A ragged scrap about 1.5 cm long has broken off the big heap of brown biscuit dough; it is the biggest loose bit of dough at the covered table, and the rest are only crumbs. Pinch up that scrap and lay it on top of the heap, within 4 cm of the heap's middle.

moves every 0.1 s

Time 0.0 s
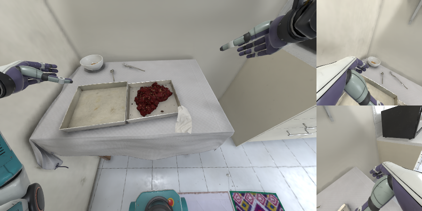C552 R563540340447566554581519556093t515490622i521603619m504605623r487605619l472601598e630537258 L415558328551559563577501436093t515510622i521397619m504395623r487394619l472399598e406599237

hold
Lm500501500
Li498500500m500515501r500508502l500502501
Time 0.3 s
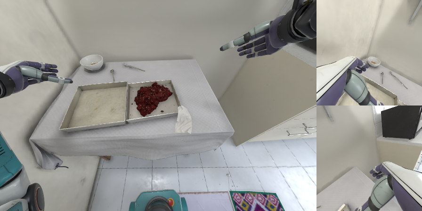C552 R563540340447566554581519556093t515490622i521603619m504605623r487605619l472601598e630537258 L415558328551559563577501437093t515510622i521397619m504396623r487395619l472399598e406599237

Li496500500m500539494r500536501l501519507
Li495500500m501557477r501558485l504543503
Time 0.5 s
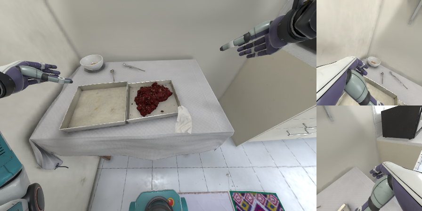C552 R563540340447566554581519556093t515490622i521603619m504605623r487605619l472601598e630537258 L415558328551559563577501437085t515510622i518397619m504424621r487419622l472411604e406599237

Lm502550466r503559464l509560481
Lm502528471r505536463l509547467
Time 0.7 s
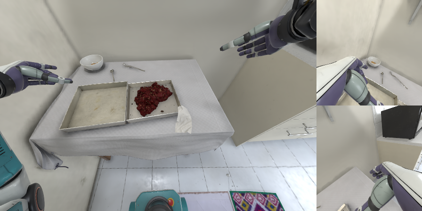C552 R563540340447566554581519556093t515490622i521603619m504605623r487605619l472601598e630537258 L415557328551559563577501437068t515510622i516397619m505459597r490461597l478455594e406599237

R500500500 Lr503515474
Lm501502494r501502490l502504488
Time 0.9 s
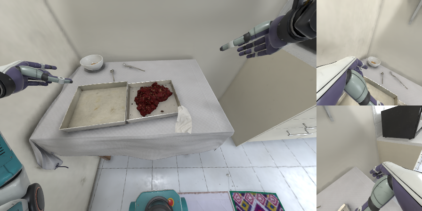C552 R563540340447566553581519556093t515490622i521603619m504605623r487605619l472601598e630538258 L415558328551559563577501437065t515510622i516397619m506463588r491468582l481467574e406599237

L501500500m500501498r500501494l501501495
L506500500500502502500t500496500i500503501l501501497
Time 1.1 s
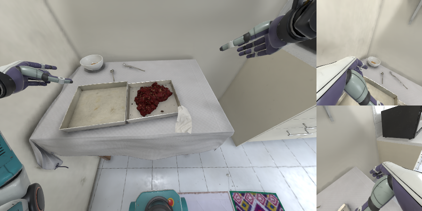C552 R563540340448566553581519556093t515490622i521603619m504605623r487605619l472601598e630538259 L415558328551559563577501436065t515510622i516397619m506464587r491468580l481467572e406599237

L512500502499505506500t500492500i499506502
L519501503498508510500t500490500i499509503r500501499
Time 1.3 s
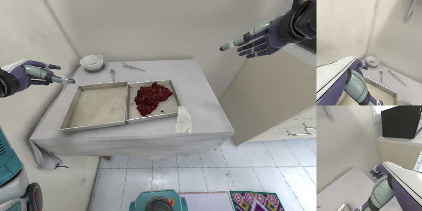C552 R563540340447566554581519556093t515490622i521603619m504605623r487605619l472601598e630538259 L418558329550563560574505433057t515504622i515401620m506464587r491468579l482467571e405599238

L525501504498511512500t500490499i499510502
L528502504498512513500t500491496i500510497
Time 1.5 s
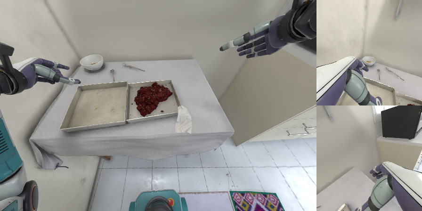C552 R563540340447566554581519556093t515490622i521603619m504605623r487605619l472601598e630538259 L424558329549568554567511426047t515498621i515408621m506464587r491469578l482468571e403597239

L529502505498512514500t500489489i500510491
L529502505498512514500t500490487i501510486
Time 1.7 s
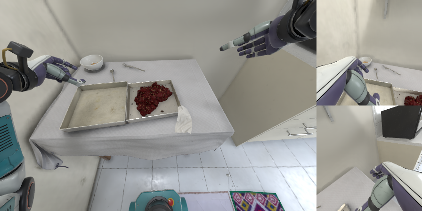C552 R563540340448566554581519556093t515490622i521603619m504605623r487605619l472601598e630538259 L431559330546574549558517420036t515490615i515415615m506464587r491469578l482468571e401595242

R501500500 L529503504498512514500t501491489i502510487
L529503504498512514500t501491493i502510492
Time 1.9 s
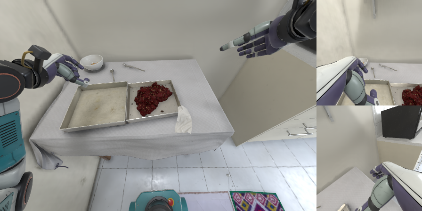C552 R563540340448566554581519556093t515490622i521603619m504605623r487605619l472601598e630538258 L437560331541580544549521415027t516484608i516422607m506464587r491469578l482468571e399592245

L530503504497512513500t501491495i501510497
L530503504497512513500t501491497i500506499
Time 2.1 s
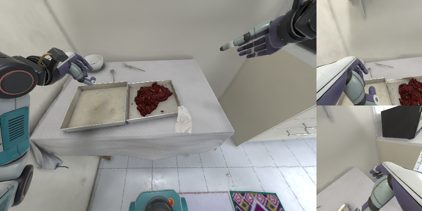C552 R563540340448566554581519556093t515490622i521603619m504605623r487605619l472601598e630537258 L443561332537585538538524411018t517478605i517428605m506464587r491469578l482468571e397589250

L529504504498513514500t501496499i501505500
L529504504498513514500t500500499i500501500
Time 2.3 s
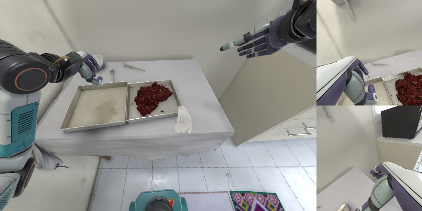C552 R563540340448566554581519556093t515490622i521603619m504605623r487605619l472601598e630537258 L450562332530589534526526407014t517476604i517430605m506464587r491469578l482468571e397587255

L529504503498512513500t500497499i501505498m500500498r500500498l501500499
L530504503498512513500t500501500i500501500m500499500r500500499l501500500
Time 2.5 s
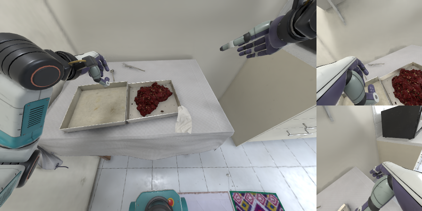C552 R563540340448566554581519555093t515490622i521603619m504605623r487605619l472601598e630537258 L456564333524592530515527405012t517475604i518432604m506464586r491469578l482468570e399585261

L530505503498512514500t500500501
L529506503498512514500t501495499i501505499m500501499r500501498l501500499
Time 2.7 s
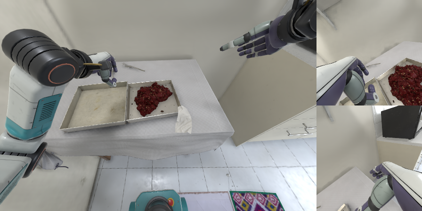C552 R563540340448566554581519555093t515490622i521603619m504605623r487605619l472601598e630537258 L461564333518594527506527404013t517476604i518432605m506463586r492469578l482468570e401583267

L529506503497512513500t500499500i500499500m500500501r499500500l500500501
L529507503497512513500t500499500m500500501l500500501
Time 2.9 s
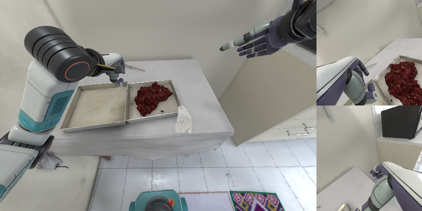C552 R563540340448566554581519555093t515490622i521603619m504605623r487605619l472601598e630537258 L468566334508597523492524403010t517473604i518433605m506464586r491469578l482468570e404581273

L530507503498513513500i499497501r500500501
L529508502498513513500
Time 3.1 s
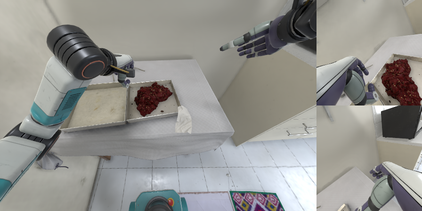C552 R563540340448566554581519555093t515490622i521603619m504605623r487605619l472601598e630537258 L475568335500598521480521404011t517473604i518431605m506464587r491469578l481468571e408579278

L529509502498512514500
L529510502498512514500
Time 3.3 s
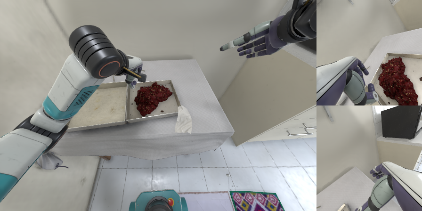C552 R563540340448566554581519555093t515490622i521603619m504605623r487605619l472601598e630537258 L481571335491598520469517406011t517473604i517431605m506464587r491469579l481468571e413578282

L528511501498512513500
L527512500497512513500
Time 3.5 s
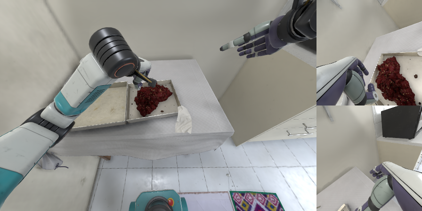C552 R563540340448566554581519556093t515490622i521603619m504605623r487605619l472601598e630537258 L487573335483597520459511410011t517473604i517431605m506464587r491469579l481468571e417576286

L526514500497512514500
L525516499498512514500
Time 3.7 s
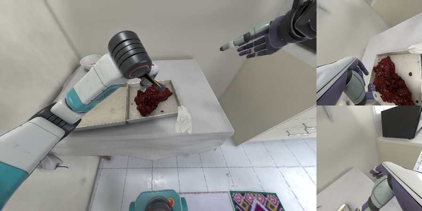C552 R563540340448566554581519555093t515490622i521603619m504605623r487605619l472601598e630537258 L492577335474594520450504414011t517473604i517431605m506464587r491469579l481468571e422574290

L523519498498512513500
L518518497498510511500
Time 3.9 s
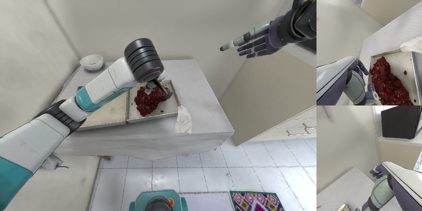C552 R563540340448566554581519556093t515490622i521603619m504605623r487605619l472601598e630537258 L497581334466592521442497418011t517473604i517431605m506464587r491469579l481468571e426574292

L512514497499508508500
L506508498500505505500
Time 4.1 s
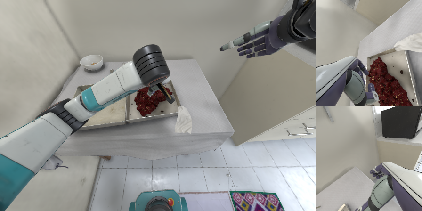C552 R563540340447566554581519556093t515490622i521603619m504605623r487605619l472601598e630537258 L498583334462590522438494422011t517473604i517431605m506464587r491469579l481468571e427573293

L503503499
L501501500
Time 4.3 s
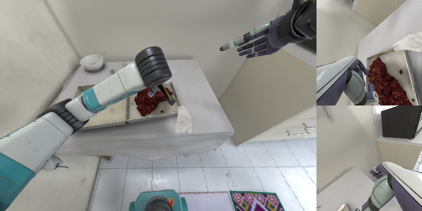C552 R563540340447566554581519556093t515490622i521603619m504605623r487605619l472601598e630537258 L499584334462589523438493422011t517473604i517431605m506464587r491469579l481468571e428573293

L500501500499500500500
L500500500
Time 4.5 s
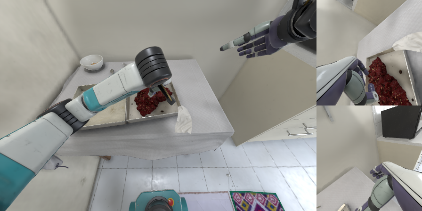C552 R563540340447566554581519556093t515490622i521603619m504605623r487605619l472601598e630537258 L499584334462590522438493422011t517473604i517431605m506464587r491469579l481468571e428574293

hold
hold
hold
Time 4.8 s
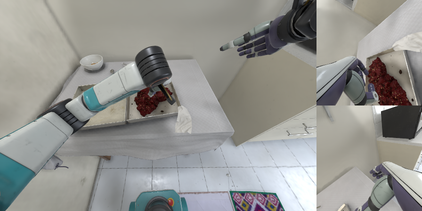C552 R563540340447566553581519556093t515490622i521603619m504605623r487605619l472601598e630537258 L499584334462590522438493422011t517473604i517431605m506464587r491469579l481468571e428573293

L502507498499504499500
L505515495497509497500
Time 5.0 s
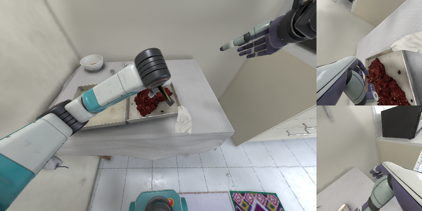C552 R563540340447566553581519556093t515490622i521603619m504605623r487605619l472601598e630537258 L499586333464590523434492425011t517473604i517431605m506464587r491469579l481468571e427574293

L507521494496513496500
L508525493496515496500
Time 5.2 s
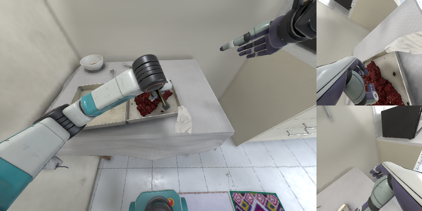C552 R563540340447566553581519556093t515490622i521603619m504605623r487605619l472601598e630537258 L501591332469592523426492433011t517473604i517431605m506464587r491469579l481468571e425576290

L508527493495516496500
L508527494494516496500e486506488
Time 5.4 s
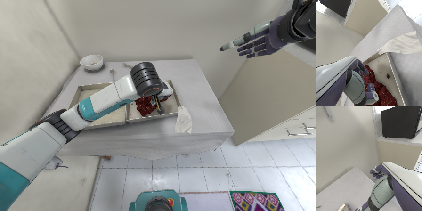C552 R563540340447566553581519556093t515490622i521603619m504605623r487605619l472601598e630537258 L503597330474594523418492443011t517473604i517431605m506464587r491469579l481468571e422579287

L507528495495516496500e486505489
L505528496495515496500
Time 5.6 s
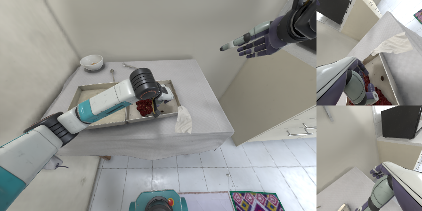C552 R563540340447566553581519556093t515490622i521603619m504605623r487605619l472601598e630537258 L505604329479595522412492454011t517473604i517431605m506464587r491469579l482468571e419580285

L504526496496511497500
L503522498498505498500
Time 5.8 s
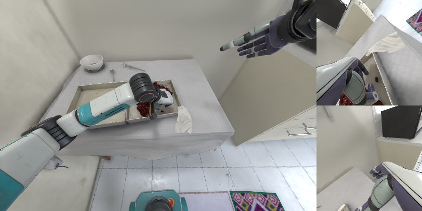C552 R563540340447566553581519556093t515490622i521603619m504605623r487605619l472601598e630537258 L506609329483596521409492460011t517473604i517431605m506464587r491469579l481468571e418581283

L502517500
L500512500
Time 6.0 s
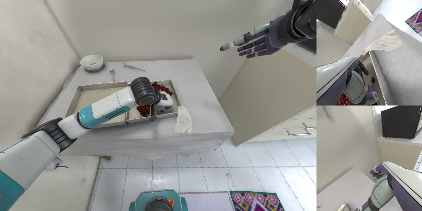C552 R563540340447566553581519556093t515490622i521603619m504605623r487605619l472601598e630537258 L506613329483596521408493460011t517473604i517431605m506464587r491469579l481468571e418583281

L500506500
L500503500
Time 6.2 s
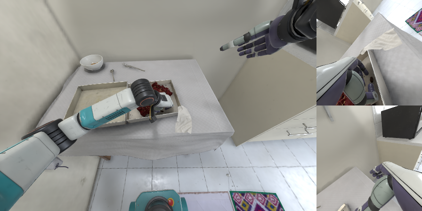C552 R563540340447566554581519556093t515490622i521603619m504605623r487605619l472601598e630537258 L506614329483596521409493460011t517473604i517431605m506464587r491469579l481468571e418583281

hold
hold
hold
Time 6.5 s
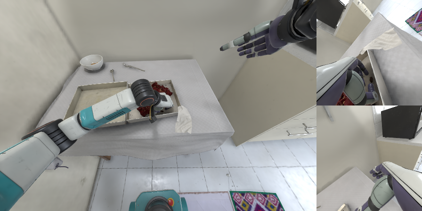C552 R563540340447566553581519556093t515490622i521603619m504605623r487605619l472601598e630537258 L506614329483596521409493460011t517473604i517431605m506464587r491469579l482468571e418583280

L500504500t500496500i500504500
L500507500500501500500t500495500i500505500
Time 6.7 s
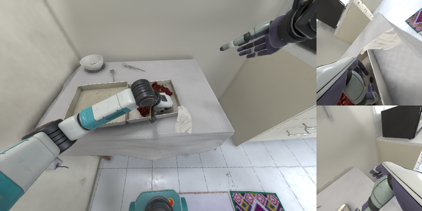C552 R563540340447566554581519556093t515490622i521603619m504605623r487605619l472601598e630537258 L506615329483596521409493460010t517473604i517432605m506464587r491469579l482468571e418583280

L500505500i501505500
Li500505500
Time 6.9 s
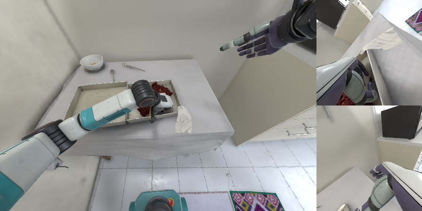C552 R563540340447566554581519556093t515490622i521603619m504605623r487605619l472601598e630537258 L506615329484596522408494461005t517469604i518435605m506464587r491469579l482468571e417584280

Lt500499500i500504500
Lt500498500i500504500
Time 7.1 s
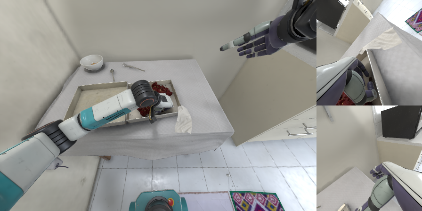C552 R563540340447566554581519556093t515490622i521603619m504605623r487605619l472601598e630537258 L506615329484596521408494461002t517468604i518438604m506464587r491469579l482468571e417584280

Lt500497500i500504500
Lt500496500i500503500
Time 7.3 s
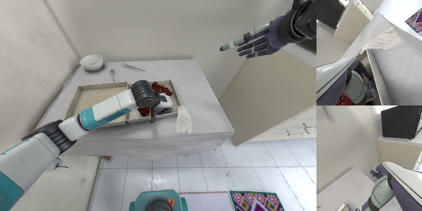C552 R563540340447566553581519556093t515490622i521603619m504605623r487605619l472601598e630537258 L506615329484596521408493461000t517466604i519441603m506464587r491469579l481468571e417584280

Lt500496500
Lt501498500
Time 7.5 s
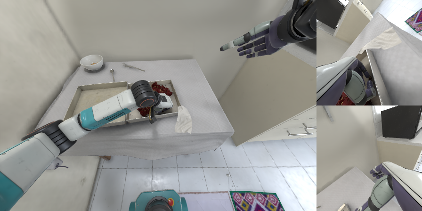C552 R563540340447566554581519556093t515490622i521603619m504605623r487605619l472601598e630537258 L506615329484596521408493461000t517464604i519442603m506464587r491469579l482468571e417584280

Lt501500499i500501500m500501498r500500498l501500498
Li500502500m500501497r500501497l501500497
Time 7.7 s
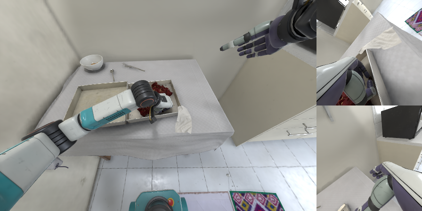C552 R563540340447566554581519556093t515490622i521603619m504605623r487605619l472601598e630537258 L506616329484596521408493461000t518464604i519443603m506464586r491469578l482468570e417584280

L499498500t500500499m500501496r500501496
L499492500m500501497r500501496l501500498
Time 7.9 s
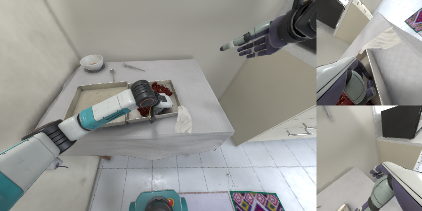C552 R563540340447566553581519556093t515490622i521603619m504605623r487605619l472601598e630537258 L506615329483596521408493461000t518464603i519444603m506465583r492470576l482468568e417583280

L500484500t500499500i500501500m500501498
L501477500501500500500t500499500l501500499
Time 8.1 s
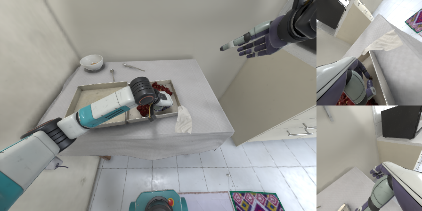C552 R563540340447566554581519556093t515490622i521603619m504605623r487605619l472601598e630537258 L506611329483596521408493461000t518464604i519444603m506465582r492470574l482468567e417582281

L500472502505500503500t500499500
L499469503510501506500i500501500
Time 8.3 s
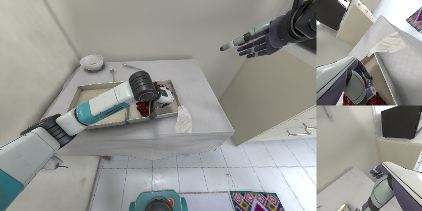C552 R563540340447566554581519556093t515490622i521603619m504605623r487605619l472601598e630537258 L506604330481595526408492461000t518463604i519445603m506466582r492470574l482468566e418580283

L497471505513502509500l501500501
L495475509514502510500m500499501r500499500
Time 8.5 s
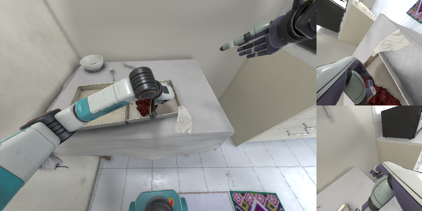C552 R563540340447566554581519556093t515490622i521603619m504605623r487605619l472601598e630537258 L505598331475590537408490461000t518463604i519445603m506466582r492470574l482468566e418577286

L492481515514502509500r500500501l500500502
L489486519513501509500m500499502r500500501
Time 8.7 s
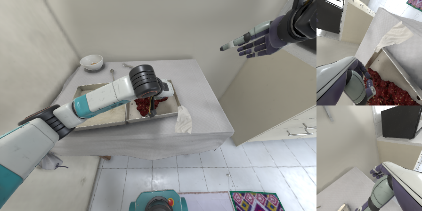C552 R563540340447566554581519556093t515490622i521603619m504605623r487605619l472601598e630537258 L502594335470583546408488461000t518463604i519445603m507465583r492470575l482469567e418575288

L489492517511501508500
L493498512508501505500l501499501
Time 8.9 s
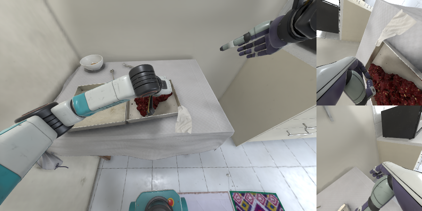C552 R563540340447566554581519556093t515490622i521603619m504605623r487605619l472601598e630537258 L500592339466578553409486461000t518463604i519445603m507465584r492470576l482469568e418573289

L497499507504501502500m500500501
L499500503502500501500r500500501l500499501
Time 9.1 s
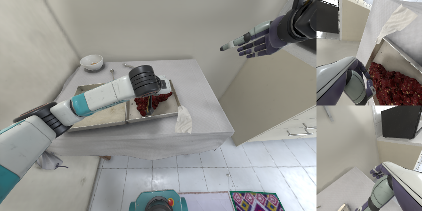C552 R563540340447566553581519556093t515490622i521603619m504605623r487605619l472601598e630537258 L499592341465576555409486461000t518463604i519445603m507465584r492470576l482468568e417572289

hold
Ll500500501
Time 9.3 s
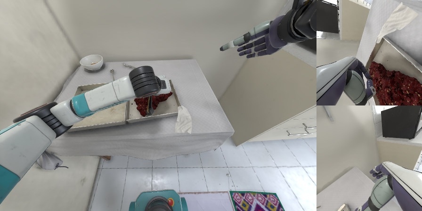C552 R563540340447566553581519556093t515490622i521603619m504605623r487605619l472601598e630537258 L499592341465576555409486461000t518463604i519445603m507465585r492470577l482468569e417572289

hold
hold
L494501508m500499501
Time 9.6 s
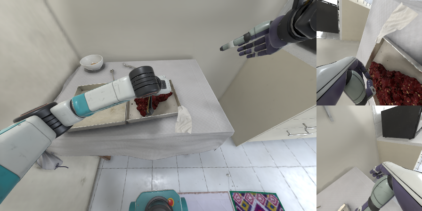C552 R563540340447566554581519556093t515490622i521603619m504605623r487605619l472601598e630537258 L499592341465576555409486461000t518463604i519445603m507465585r492470577l482468569e417572289

L488503517
L483509524
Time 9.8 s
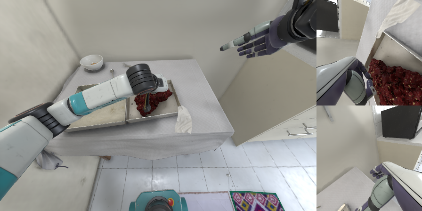C552 R563540340447566554581519556093t515490622i521603619m504605623r487605619l472601598e630537258 L497593344465576555409486461000t518463604i519445603m507464585r492470577l482468569e415572289

L482516526
L486520519
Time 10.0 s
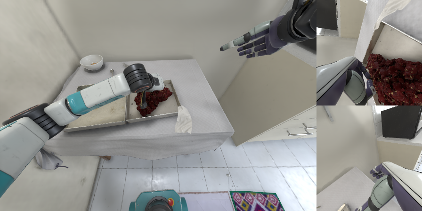C552 R563540340447566554581519556093t515490622i521603619m504605623r487605619l472601598e630537258 L492598351464576555409486461000t518463604i519445603m507464585r492470577l482468569e413571287

L492520510
L498516504
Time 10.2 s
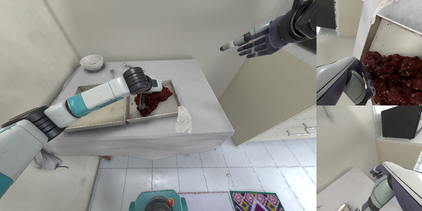C552 R563540340447566553581519556093t515490622i521603619m504605623r487605619l472601598e630537258 L491602353465576555409486461000t518463604i519445603m507464585r492470577l482468569e412573286

L500512501
L500506500
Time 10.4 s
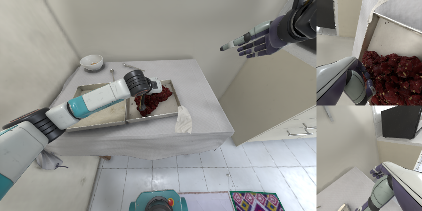C552 R563540340448566554581519556093t515490622i521603619m504605623r487605619l472601598e630537258 L491604353465576555409486461000t518463604i519445603m507464585r492470577l482468569e412574285

hold
hold
hold
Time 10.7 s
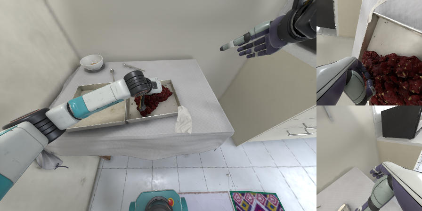C552 R563540340447566554581519556093t515490622i521603619m504605623r487605619l472601598e630537258 L491604353465576555409486461000t518463604i519445603m507464585r492470577l482468569e412574285

hold
hold
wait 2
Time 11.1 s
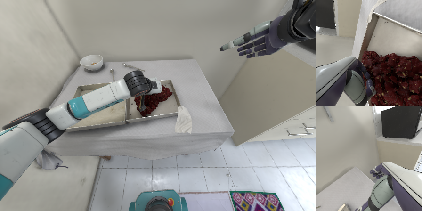C552 R563540340447566553581519556093t515490622i521603619m504605623r487605619l472601598e630537258 L491604353465576555409486461000t518463604i519445603m507464585r492470577l482468569e412574285

hold
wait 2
Lt500501501i500499501l500500501
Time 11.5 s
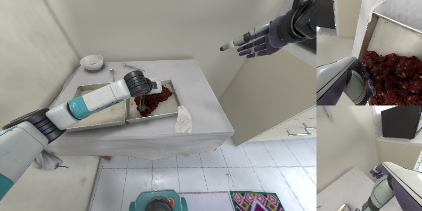C552 R563540340447566553581519556093t515490622i521603619m504605623r487605619l472601598e630537258 L491604353465576555409486461000t518463604i519445603m507464585r492470577l482468569e412574285

L500499500t499507503i498491502r500499500
L500498500t499515504i497480504m500500501r500499501l500500502
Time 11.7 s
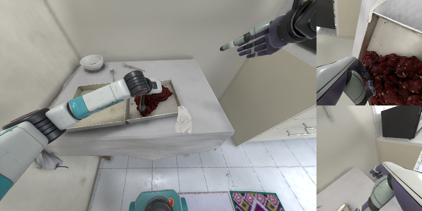C552 R563540340447566553581519556093t515490622i521603619m504605623r487605619l472601598e630537258 L491604353465576555409486461000t517465605i519443603m507464585r492469577l482468569e412574285

L501497500t498518502i497480503
L501496501t498513501i497479502
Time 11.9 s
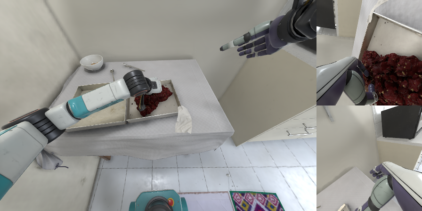C552 R563540340447566554581519556093t515490622i521603619m504605623r487605619l472601598e630537258 L490604353465576555409486461014t516477607i518432605m507464586r492469578l482468570e412574285

L501494501t499508500i497482501
L500486498i498484501
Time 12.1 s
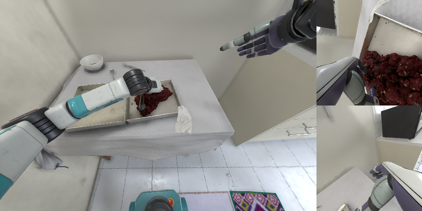C552 R563540340447566553581519556093t515490622i521603619m504605623r487605619l472601598e630537258 L490603353465576555409486461027t515483607i516420606m507464586r492469578l482468571e412573285

L498477494i500497500e495488505
L494467488i500504500
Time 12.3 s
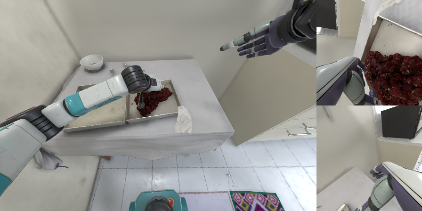C552 R563540340447566553581519556093t515490622i521603619m504605623r487605619l472601598e630537258 L490598352465576555409486461031t516485607i515414606m507464586r492469578l482468571e411571286

L490461481
L486461475i500504500
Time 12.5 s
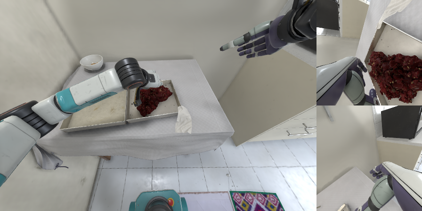C552 R563540340447566553581519556093t515490622i521603619m504605623r487605619l472601598e630537258 L488589348465576555409486461029t516485607i516418606m507464586r492469578l482468571e408567287

L483465471
L483473471i500501500
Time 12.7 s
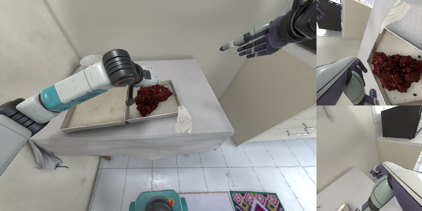C552 R563540340447566553581519556093t515490622i521603619m504605623r487605619l472601598e630537258 L484581342465576555409487461028t516485607i516420606m507464586r492469578l482468571e404564286

L485480474
L489487480
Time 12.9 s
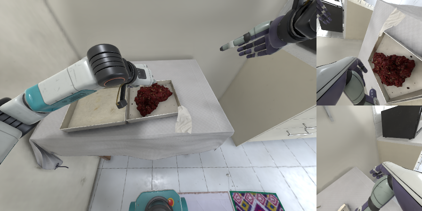C552 R563540340447566553581519556093t515490622i521603619m504605623r487605619l472601598e630537258 L480577336465576555409487461028t516485607i516420607m507464586r492469578l482468571e400562284

L492492486
L496495492
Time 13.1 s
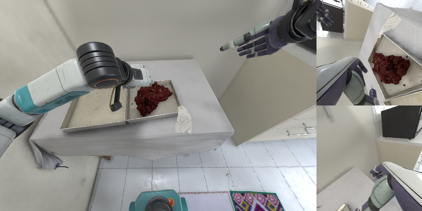C552 R563540340447566553581519556093t515490622i521603619m504605623r487605619l472601598e630537258 L478575333465576555409486461028t516485607i516420607m507464586r492469578l482468571e398561283

L499498497
hold
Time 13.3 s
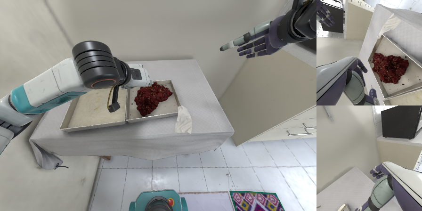C552 R563540340447566553581519556093t515490622i521603619m504605623r487605619l472601598e630537258 L478574332465576555409486461028t516485607i516420607m507464586r492469578l482468571e398561282

L500500500
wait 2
L500502503499497497500t501496499i501503499
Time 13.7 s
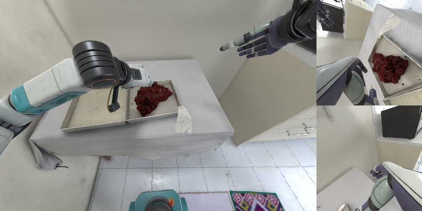C552 R563540340447566553581519556093t515490622i521603619m504605623r487605619l472601598e630537258 L478574332465576555409486461028t516485607i516420607m507464586r492469578l482468571e398561282

L499505507497493495500t501493497i501507499
L499508510496490492500t501491497i501510499
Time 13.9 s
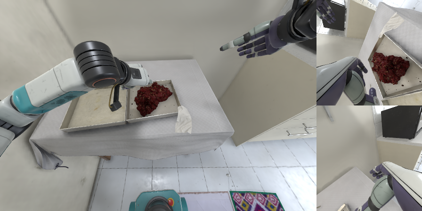C552 R563540340447566554581519556093t515490622i521603619m504605623r487605619l472601598e630537258 L478576333465578551411489456023t516481606i516423606m507464586r492469578l482468571e398562282

L499510512497488490500t502490498
L499511512496487490500t501496499i501505500
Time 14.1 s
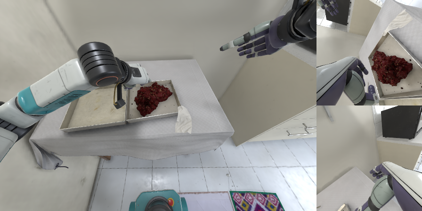C552 R563540340447566553581519556093t515490622i521603619m504605623r487605619l472601598e630537258 L478577335466581547413493451016t517477605i517428606m507464586r492469578l482468571e399564281

L499511512496486490500t501498500i501504500
L499511511496486490500
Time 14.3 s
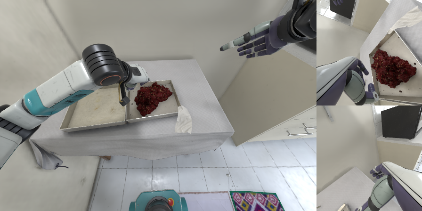C552 R563540340447566553581519556093t515490622i521603619m504605623r487605619l472601598e630537258 L477581338469586539420498440011t518473604i518431606m507464586r492469578l482468571e400567281

L499511511496487490500t500498500
L499512511496487490500t500501499i500502499
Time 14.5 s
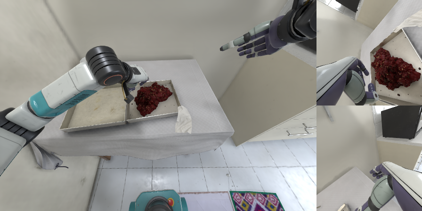C552 R563540340447566553581519556093t515490622i521603619m504605623r487605619l472601598e630537258 L477583340471589535425501434010t518473604i518433606m507464586r492469578l482468571e401569280

L499513510497487490500t500500499i500503499m500501498r500501498l501500498
L498513510497487490500t500499500i499500500m500500501r499500500l501499500
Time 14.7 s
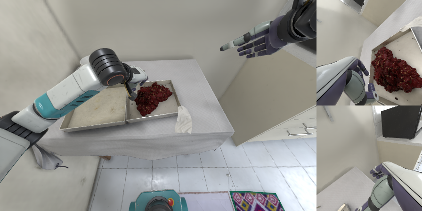C552 R563540340447566553581519556093t515490622i521603619m504605623r487605619l472601598e630537258 L477586342476593528434506425009t518473604i518434605m507464586r492469578l482468570e402572279

L498513509496487490500t500499500i500501500m499500500r500500499l501500500
L499513509496486490500t500498500i500499500m500499501r500500501l500499501
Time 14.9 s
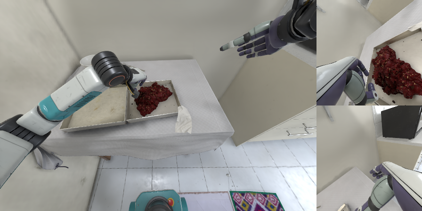C552 R563540340447566553581519556093t515490622i521603619m504605623r487605619l472601598e630537258 L477589344480595524441508420008t518472604i518434605m507464586r491469578l482468570e403574278

L499513508496487490500t500499500
L498514508496487490500
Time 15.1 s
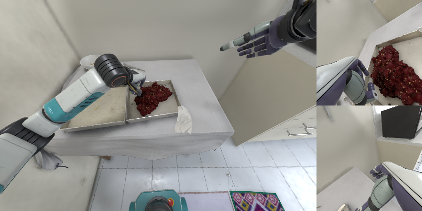C552 R563540340447566553581519556093t515490622i521603619m504605623r487605619l472601598e630537258 L477593346487598517453509412007t518471604i518434605m507464586r492469578l482468570e405577277

L498514508496487490500e504509494
L499514507497487490500e504509494
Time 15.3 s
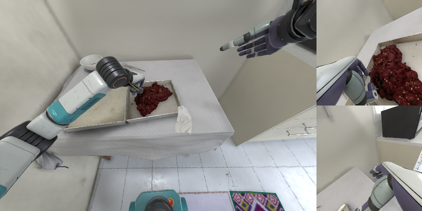C552 R563540340447566553581519556093t515490622i521603619m504605623r487605619l472601598e630537258 L476595347491599514460509409007t518471604i518434605m507464586r492469579l482467570e406579276

L499515506497486490500
L499516505496486490500
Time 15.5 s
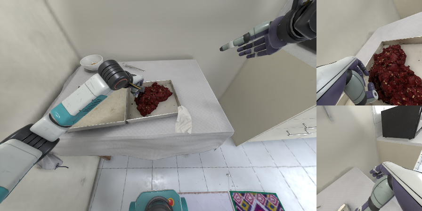C552 R563540340447566553581519556093t515490622i521603619m504605623r487605619l472601598e630537258 L476600349499600510473509404007t518471604i518434605m507464586r492469579l482467570e407582274

L498515505496488490500
L499514503497492493500
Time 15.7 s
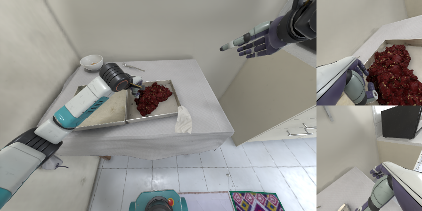C552 R563540340447566553581519556093t515490622i521603619m504605623r487605619l472601598e630537258 L476603350506600507483508402007t518471604i518434605m507464586r492469579l482467570e408584273

L499513502499495497500
L500508502500498499500
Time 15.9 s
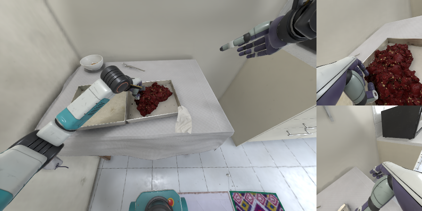C552 R563540340448566553581519556093t515490622i521603619m504605623r487605619l472601598e630537258 L476606351509599506488507401007t518471604i518434605m507464586r492469579l482467570e409586271

L501504500
L501501500500500500500
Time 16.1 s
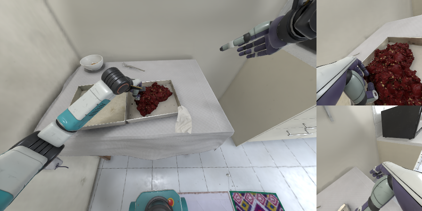C552 R563540340447566553581519556093t515490622i521603619m504605623r487605619l472601598e630537258 L476607351509599506488507401007t518471604i518434605m507464586r492469579l482467570e409586271

hold
L500499500
hold
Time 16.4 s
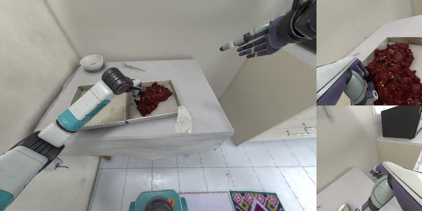C552 R563540340447566554581519556093t515490622i521603619m504605623r487605619l472601598e630537258 L476607351509599506488507401007t518471604i518434605m507464586r492469579l482467570e409586271

hold
hold
L500504497
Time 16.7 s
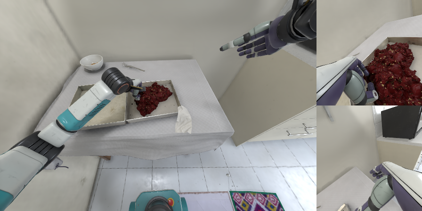C552 R563540340447566553581519556093t515490622i521603619m504605623r487605619l472601598e630537258 L476607351509599506488507401007t518471604i518434605m507464586r492469579l482467570e409586271

L500509495
L500510496
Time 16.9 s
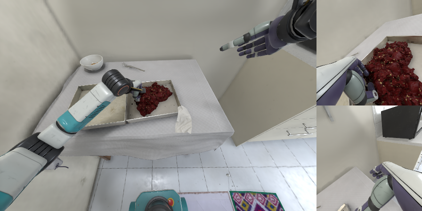C552 R563540340447566553581519556093t515490622i521603619m504605623r487605619l472601598e630537258 L476609350509599506488507401007t518471604i518434605m507464586r492469579l482467570e409587270

L500508498
L500506499
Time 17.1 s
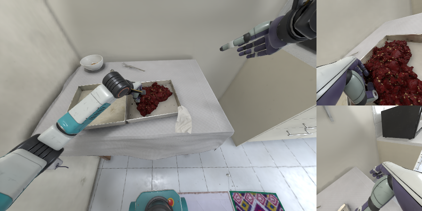C552 R563540340447566554581519556093t515490622i521603619m504605623r487605619l472601598e630537258 L476610350510599506488507401007t518470603i518434605m507464586r492469579l482467570e409587269

L500505499t500501501
hold
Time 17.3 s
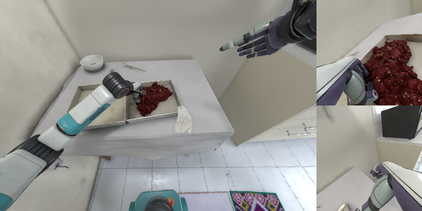C552 R563540340447566554581519556093t515490622i521603619m504605623r487605619l472601598e630537258 L476610350510599506488508401007t517471604i518434605m507464586r492469579l482467570e409587269

Li500500501
hold
Lt500502502
hold
Li499499502
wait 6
Lt500500501i500502500
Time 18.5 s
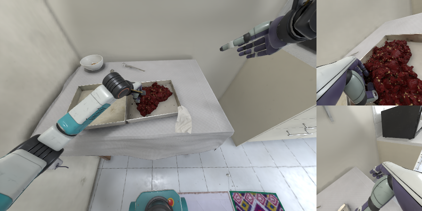C552 R563540340447566554581519556093t515490622i521603619m504605623r487605619l472601598e630537258 L476610350510599506488508401007t517471604i518434606m507464586r492469579l482467570e409587269

Lt500496500i501505499
Li501505499
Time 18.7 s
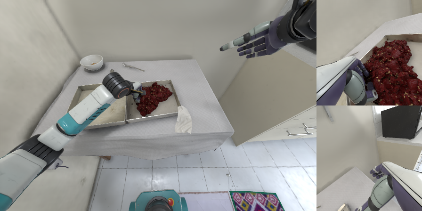C552 R563540340447566554581519556093t515490622i521603619m504605623r487605619l472601598e630537258 L476610350510599506488508401005t517469604i518436605m507464586r492469579l482467570e409587269

Lt500496500i501505499
Li500500499
Lt500497500i500499500
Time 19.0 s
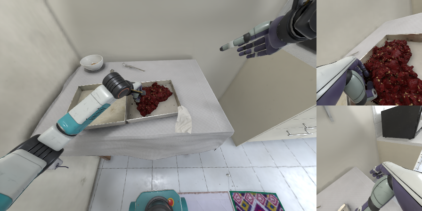C552 R563540340447566554581519556093t515490622i521603619m504605623r487605619l472601598e630537258 L476610349510599506488507401002t517467604i518436604m507464587r492469579l482467570e409587269

Lt500497500
Lt500497500
Lt500497500
Lt500497500
hold
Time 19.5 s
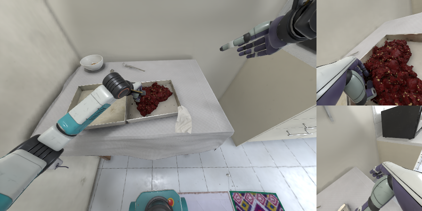C552 R563540340447566554581519556093t515490622i521603619m504605623r487605619l472601598e630537258 L476610349510599506488507401001t517465604i518435605m507464587r492469579l482467570e409588269

Lt500497500
hold
L500503500t500500499i500501500
L500501500t500499498i500504499m500501499r500500498l501501499
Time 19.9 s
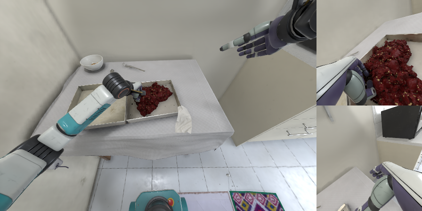C552 R563540340447566554581519556093t515490622i521603619m504605623r487605619l472601598e630537258 L476610349510599506488507401000t517464604i518435605m507464587r492469579l482467570e409588269

L500500500t501496497i501506497m500502496r500501496l501501496
Lt501494497i501507497r500501496l502501496
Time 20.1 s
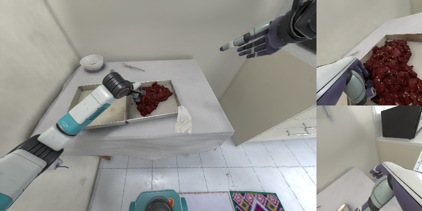C552 R563540340447566553581519556093t515490622i521603619m504605623r487605619l472601598e630537258 L476610349509599506488507401000t517463603i518438604m507465585r492469577l482468569e409587269

Lt501495498i501506498m500502496r500501496l502501496
Lt501496499i501504499m500502496r500501496l501501496
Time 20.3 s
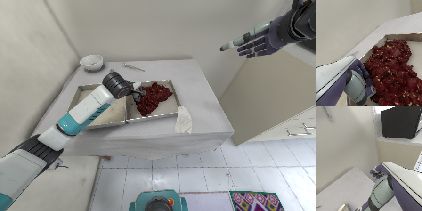C552 R563540340447566554581519556093t515490622i521603619m504605623r487605619l472601598e630537258 L476610349509599506488507401000t518460601i519442602m507466582r492470575l483469566e409587269

Lt500496499i500503499m500502496r500501496l501501496
Lt500496499i500504499m500501496r500501496l501501496
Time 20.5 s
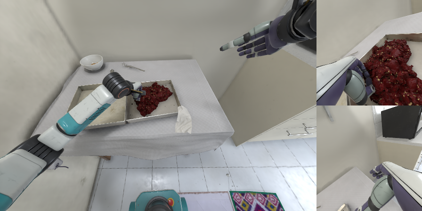C552 R563540340447566554581519556093t515490622i521603619m504605623r487605619l472601598e630537258 L476610349509599506488507401000t518458601i519444602m507467580r492470572l483469563e409587269

Lt500496499m500501496r500501496l501500496
Lt500497500m500501496r500501496
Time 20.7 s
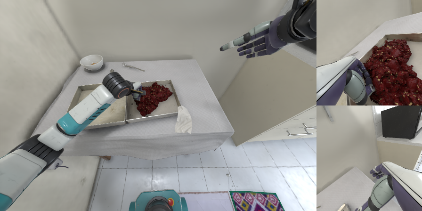C552 R563540340447566554581519556093t515490622i521603619m504605623r487605619l472601598e630537258 L476610349509599506488507401000t518457601i519444602m507468577r492471570l484470560e409587269

Lt500499501i500501500m500501496r500501496
Lm500500497r500500497l500499500
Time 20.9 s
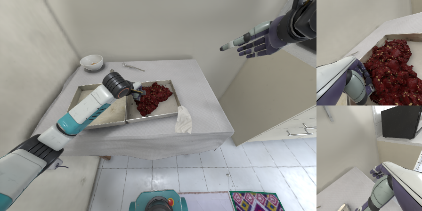C552 R563540340447566554581519556093t515490622i521603619m504605623r487605619l472601598e630537258 L476610349509599506488507401000t518457602i519444602m507468575r492472568l484470559e409587269

Li500501500m500499500r500499498l500499502
L501499500t500501500i500499500m500498503r500499501l500500504
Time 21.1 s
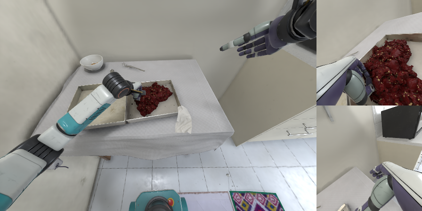C552 R563540340447566554581519556093t515490622i521603619m504605623r487605619l472601598e630537258 L476610349509599506488507401000t518457603i519444603m507468574r492471568l484469559e409587269

L501495500m500498505r499499503l500500506
L501490500t500501501m500498506r499499504l500500506
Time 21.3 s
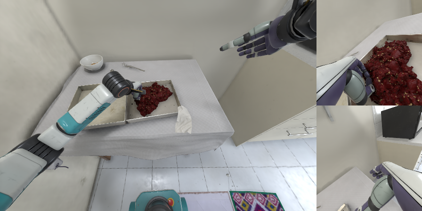C552 R563540340447566553581519556093t515490622i521603619m504605623r487605619l472601598e630537258 L476609349509599506488507401000t518458603i519443603m507466577r492470571l483469562e409587269

L501484500m499499505r499499503l500499505
L503479500m499499504r500499502l500499504
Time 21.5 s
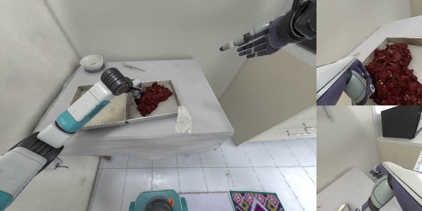C552 R563540340447566553581519556093t515490622i521603619m504605623r487605619l472601598e630537258 L476605349509599506488507401000t518458603i519443603m507466581r491470574l483469565e409586270

L507479500m500499503r500500502l500499504
L508484500i500500501m500499503r500500501
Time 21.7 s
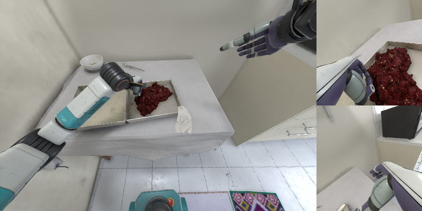C552 R563540340447566554581519556093t515490622i521603619m504605623r487605619l472601598e630537258 L478601349509599506488507401000t518458604i519443603m507465583r491469575l483468567e410585273

L506491501r500500501
L503495501
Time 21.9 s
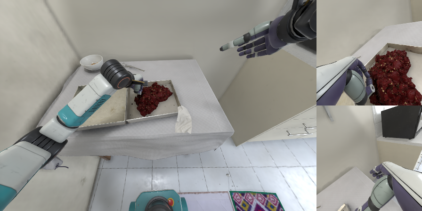C552 R563540340447566554581519556093t515490622i521603619m504605623r487605619l472601598e630537258 L479599349509599506488507401000t518458604i519443604m506465584r491469576l483468568e411585274

Lm500500501l500500502
hold
hold
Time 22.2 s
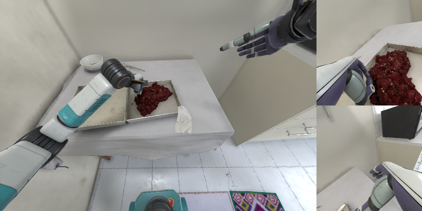C552 R563540340447566554581519556093t515490622i521603619m504605623r487605619l472601598e630537258 L479599349509599506488507401000t518458604i519443604m506465584r491469577l482469568e411585275

L508498501497498498500l500499501
L517497502494496496500
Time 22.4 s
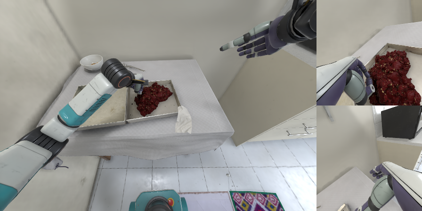C552 R563540340448566554581519556093t515490622i521603619m504605623r487605619l472601598e630537258 L481598350511599504489505401000t518458604i519443604m506465585r491469577l482468569e413585276

L524500504492494495500m500499501e522500515
L526506504491493494500
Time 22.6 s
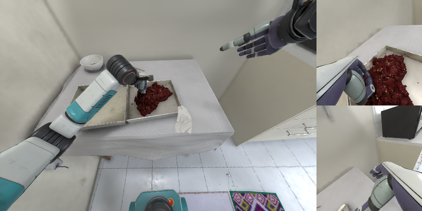C552 R563540340448566554581519556093t515490622i521603619m504605623r487605619l472601598e630537258 L486598350514599498494499400000t518458604i519443604m506465585r491469577l482468569e417585279

L520513503492494495500
L511516502494496496500
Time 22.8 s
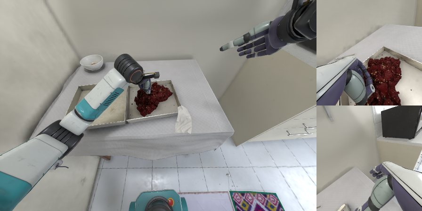C552 R563540340448566554581519556093t515490622i521603619m504605623r487605619l472601598e630537258 L490601351519598493498493400000t518458604i519443604m506464585r491469577l482468569e422586281

L504514501496498498500
L501510500499499499500
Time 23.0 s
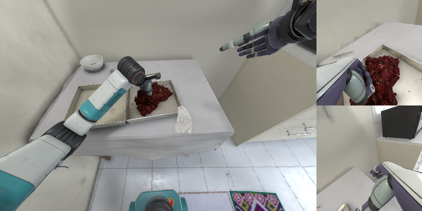C552 R563540340448566553581519556093t515490622i521603619m504605623r487605619l472601598e630537258 L492604351521597490500489401000t518458604i519443604m506464586r491469577l482468569e424587280

hold
L500501499
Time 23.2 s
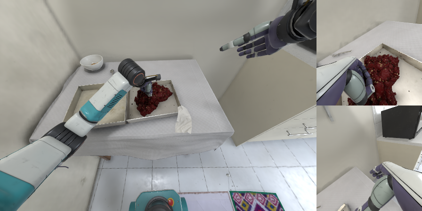C552 R563540340447566553581519556093t515490622i521603619m504605623r487605619l472601598e630537258 L492606351521597490500490401000t518458604i519443604m506464586r491469577l482468569e424587280

hold
hold
hold
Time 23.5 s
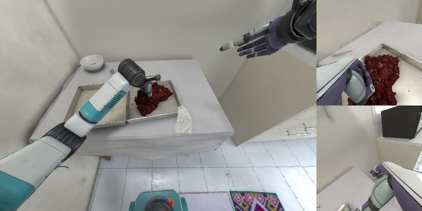C552 R563540340447566553581519556093t515490622i521603619m504605623r487605619l472601598e630537258 L492606351521597490500490401000t518458604i519443604m506464586r491469577l482468569e424588279

hold
hold
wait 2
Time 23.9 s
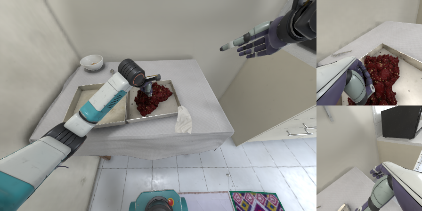C552 R563540340447566553581519556093t515490622i521603619m504605623r487605619l472601598e630537258 L492606351521597490500490401000t518458604i519443604m506464586r491469577l482468569e424588279

hold
hold
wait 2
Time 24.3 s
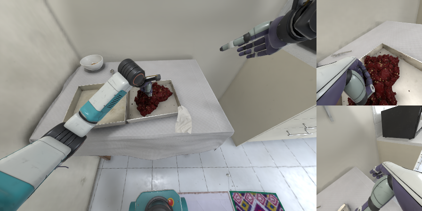C552 R563540340447566554581519556093t515490622i521603619m504605623r487605619l472601598e630537258 L492606351521597490500490401000t518458604i519443604m506464586r492469577l482468569e424588279

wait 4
Lt500501500
Lt499503500i499498500r500499500
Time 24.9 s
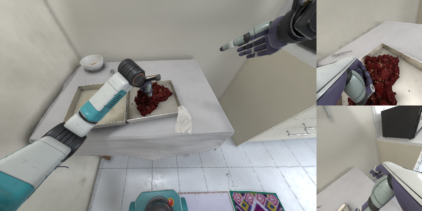C552 R563540340447566554581519556093t515490622i521603619m504605623r487605619l472601598e630537258 L492606351521597490500490401000t518459604i519443604m506464586r491469577l482468569e424588279

Lt500508501i499493501m500500501r500500501l500500502
Lt500512501i499490502r500500501
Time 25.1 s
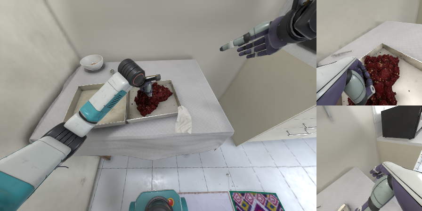C552 R563540340447566554581519556093t515490622i521603619m504605623r487605619l472601598e630537258 L492606351521597490500490401000t518462604i519441604m507464586r492469577l482468569e424588279

Lt500509499i499491501
Lt500507500i499493501
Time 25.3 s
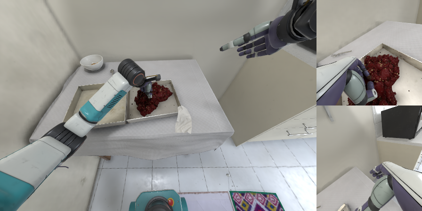C552 R563540340447566554581519556093t515490622i521603619m504605623r487605619l472601598e630537258 L492606351521597490500490401005t518469604i518435605m506464586r492469578l482468570e424588279

hold
Li499496501
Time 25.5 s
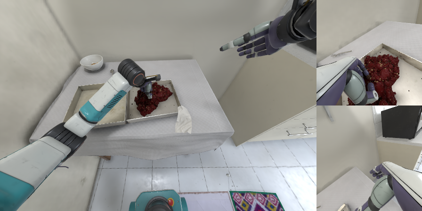C552 R563540340447566554581519556093t515490622i521603619m504605623r487605619l472601598e630537258 L492606351521597490500490401009t518472604i518433605m506464586r492469578l482468570e424588279

Li499496501
hold
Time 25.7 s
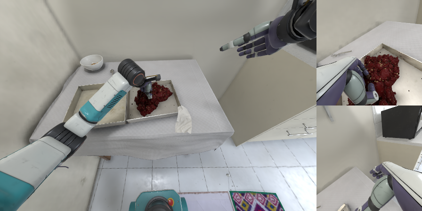C552 R563540340447566554581519556093t515490622i521603619m504605623r487605619l472601598e630537258 L492606351521597490500490401010t518473604i518432605m507464586r492469578l482468570e424588279

L500499501
L500498501i499497501
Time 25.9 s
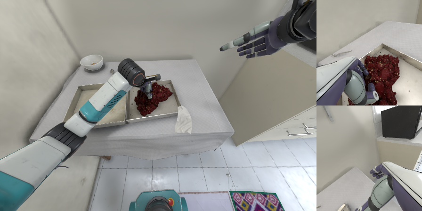C552 R563540340447566554581519556093t515490622i521603619m504605623r487605619l472601598e630537258 L491605351521597490500490401011t518473604i517431605m507464586r492469578l482468570e424587279

L501498500
L501497500
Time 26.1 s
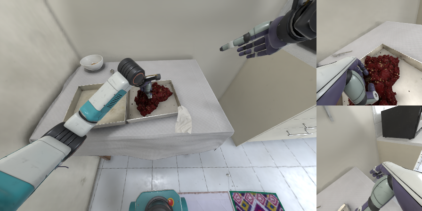C552 R563540340447566554581519556093t515490622i521603619m504605623r487605619l472601598e630537258 L492605351521597490500490401011t518473604i517430605m507464586r492469578l482468570e424587280

L501495500
L500494500i500499500
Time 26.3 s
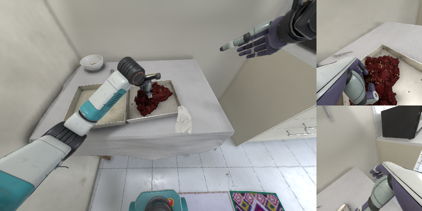C552 R563540340447566553581519556093t515490622i521603619m504605623r487605619l472601598e630537258 L492604351521597490500490401012t518473604i517429606m507464586r492469578l482468570e424587280

L500495500i500502500
L500497500
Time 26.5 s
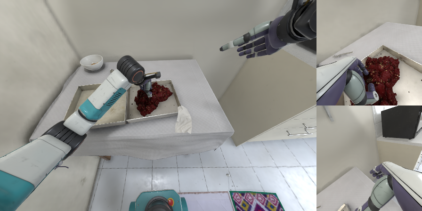C552 R563540340447566554581519556093t515490622i521603619m504605623r487605619l472601598e630537258 L492603351521597490500490401011t518473604i517430606m507464586r492469578l482468570e424587280

Li500502500
hold
hold
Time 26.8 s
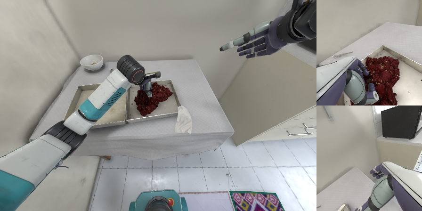C552 R563540340447566553581519556093t515490622i521603619m504605623r487605619l472601598e630537258 L492603351521597490500490401011t518473604i517431606m507464586r492469578l482468570e424587281

L499489497t499503500i500498500
L496477494t499506501i499494500
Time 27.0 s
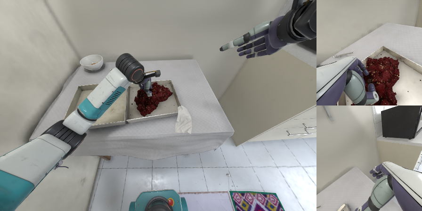C552 R563540340447566553581519556093t515490622i521603619m504605623r487605619l472601598e630537258 L491599350521597490500490401013t517475604i517430606m507464586r492469578l482468570e424586281

L490466488t499509502i499491499
L483461482t499509503i499491501
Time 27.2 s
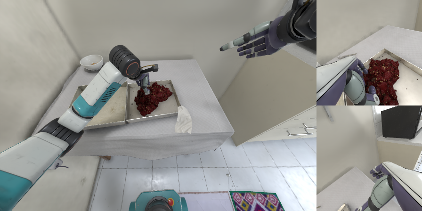C552 R563540340447566553581519556093t515490622i521603619m504605623r487605619l472601598e630537258 L488592347521597490500490400022t517480606i516424605m507464586r492469578l482468570e422584282

L477462476t499506502
L474467473e476488498
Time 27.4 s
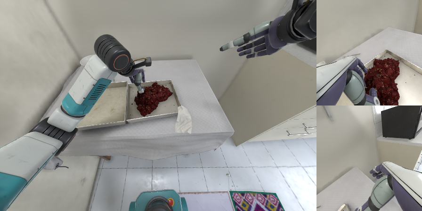C552 R563540340447566553581519556093t515490622i521603619m504605623r487605619l472601598e630537258 L483583341521597491500490400027t516484607i516420607m507464586r492469578l482468570e418582282

L474474474e469483496
L477481477e465477494
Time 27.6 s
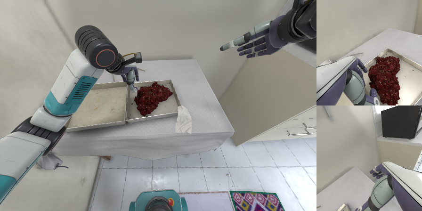C552 R563540340447566553581519556093t515490622i521603619m504605623r487605619l472601598e630537258 L478579337521597491500491400028t516484607i516420607m507464586r492469578l482468570e411579281

L482487482e469477494
L488492487e476481495
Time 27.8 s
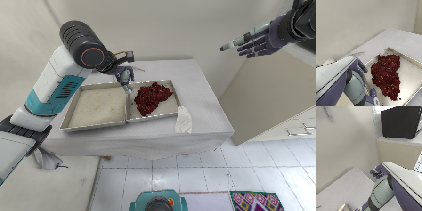C552 R563540340447566554581519556093t515490622i521603619m504605623r487605619l472601598e630537258 L474576332521597491500490400028t516485607i516420607m507464586r492469578l482468570e404574279

L494496493499500500500e485486497
L497498498e491490499
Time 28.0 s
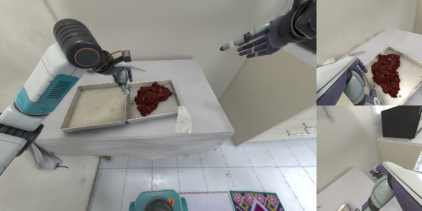C552 R563540340447566554581519556093t515490622i521603619m504605623r487605619l472601598e630538258 L473575331521597490500490401028t516485607i516420607m507464586r492469578l482468570e400571278

L499499499
hold
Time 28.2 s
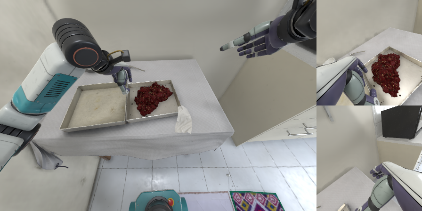C552 R563540340447566553581519556093t515490622i521603619m504605623r487605619l472601598e630537258 L472575331521597490500490401028t516485607i516420607m507464586r492469578l482468570e399569278

hold
hold
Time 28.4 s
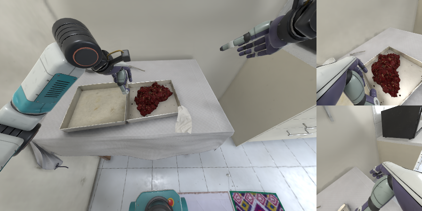C552 R563540340447566553581519556093t515490622i521603619m504605623r487605619l472601598e630537258 L472575331521597490500490401028t516485607i516420607m507464586r492469578l482468570e399569278

hold
hold
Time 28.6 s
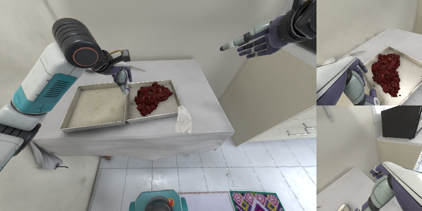C552 R563540340447566553581519556093t515490622i521603619m504605623r487605619l472601598e630537258 L472575331521597490500490401028t516485607i516420607m507464586r492469578l482468570e399569278

hold
hold
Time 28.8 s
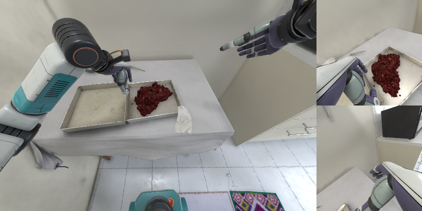C552 R563540340447566553581519556093t515490622i521603619m504605623r487605619l472601598e630537258 L472575331521597490500490401028t516485607i516420607m507464586r492469578l482468570e399569278

done
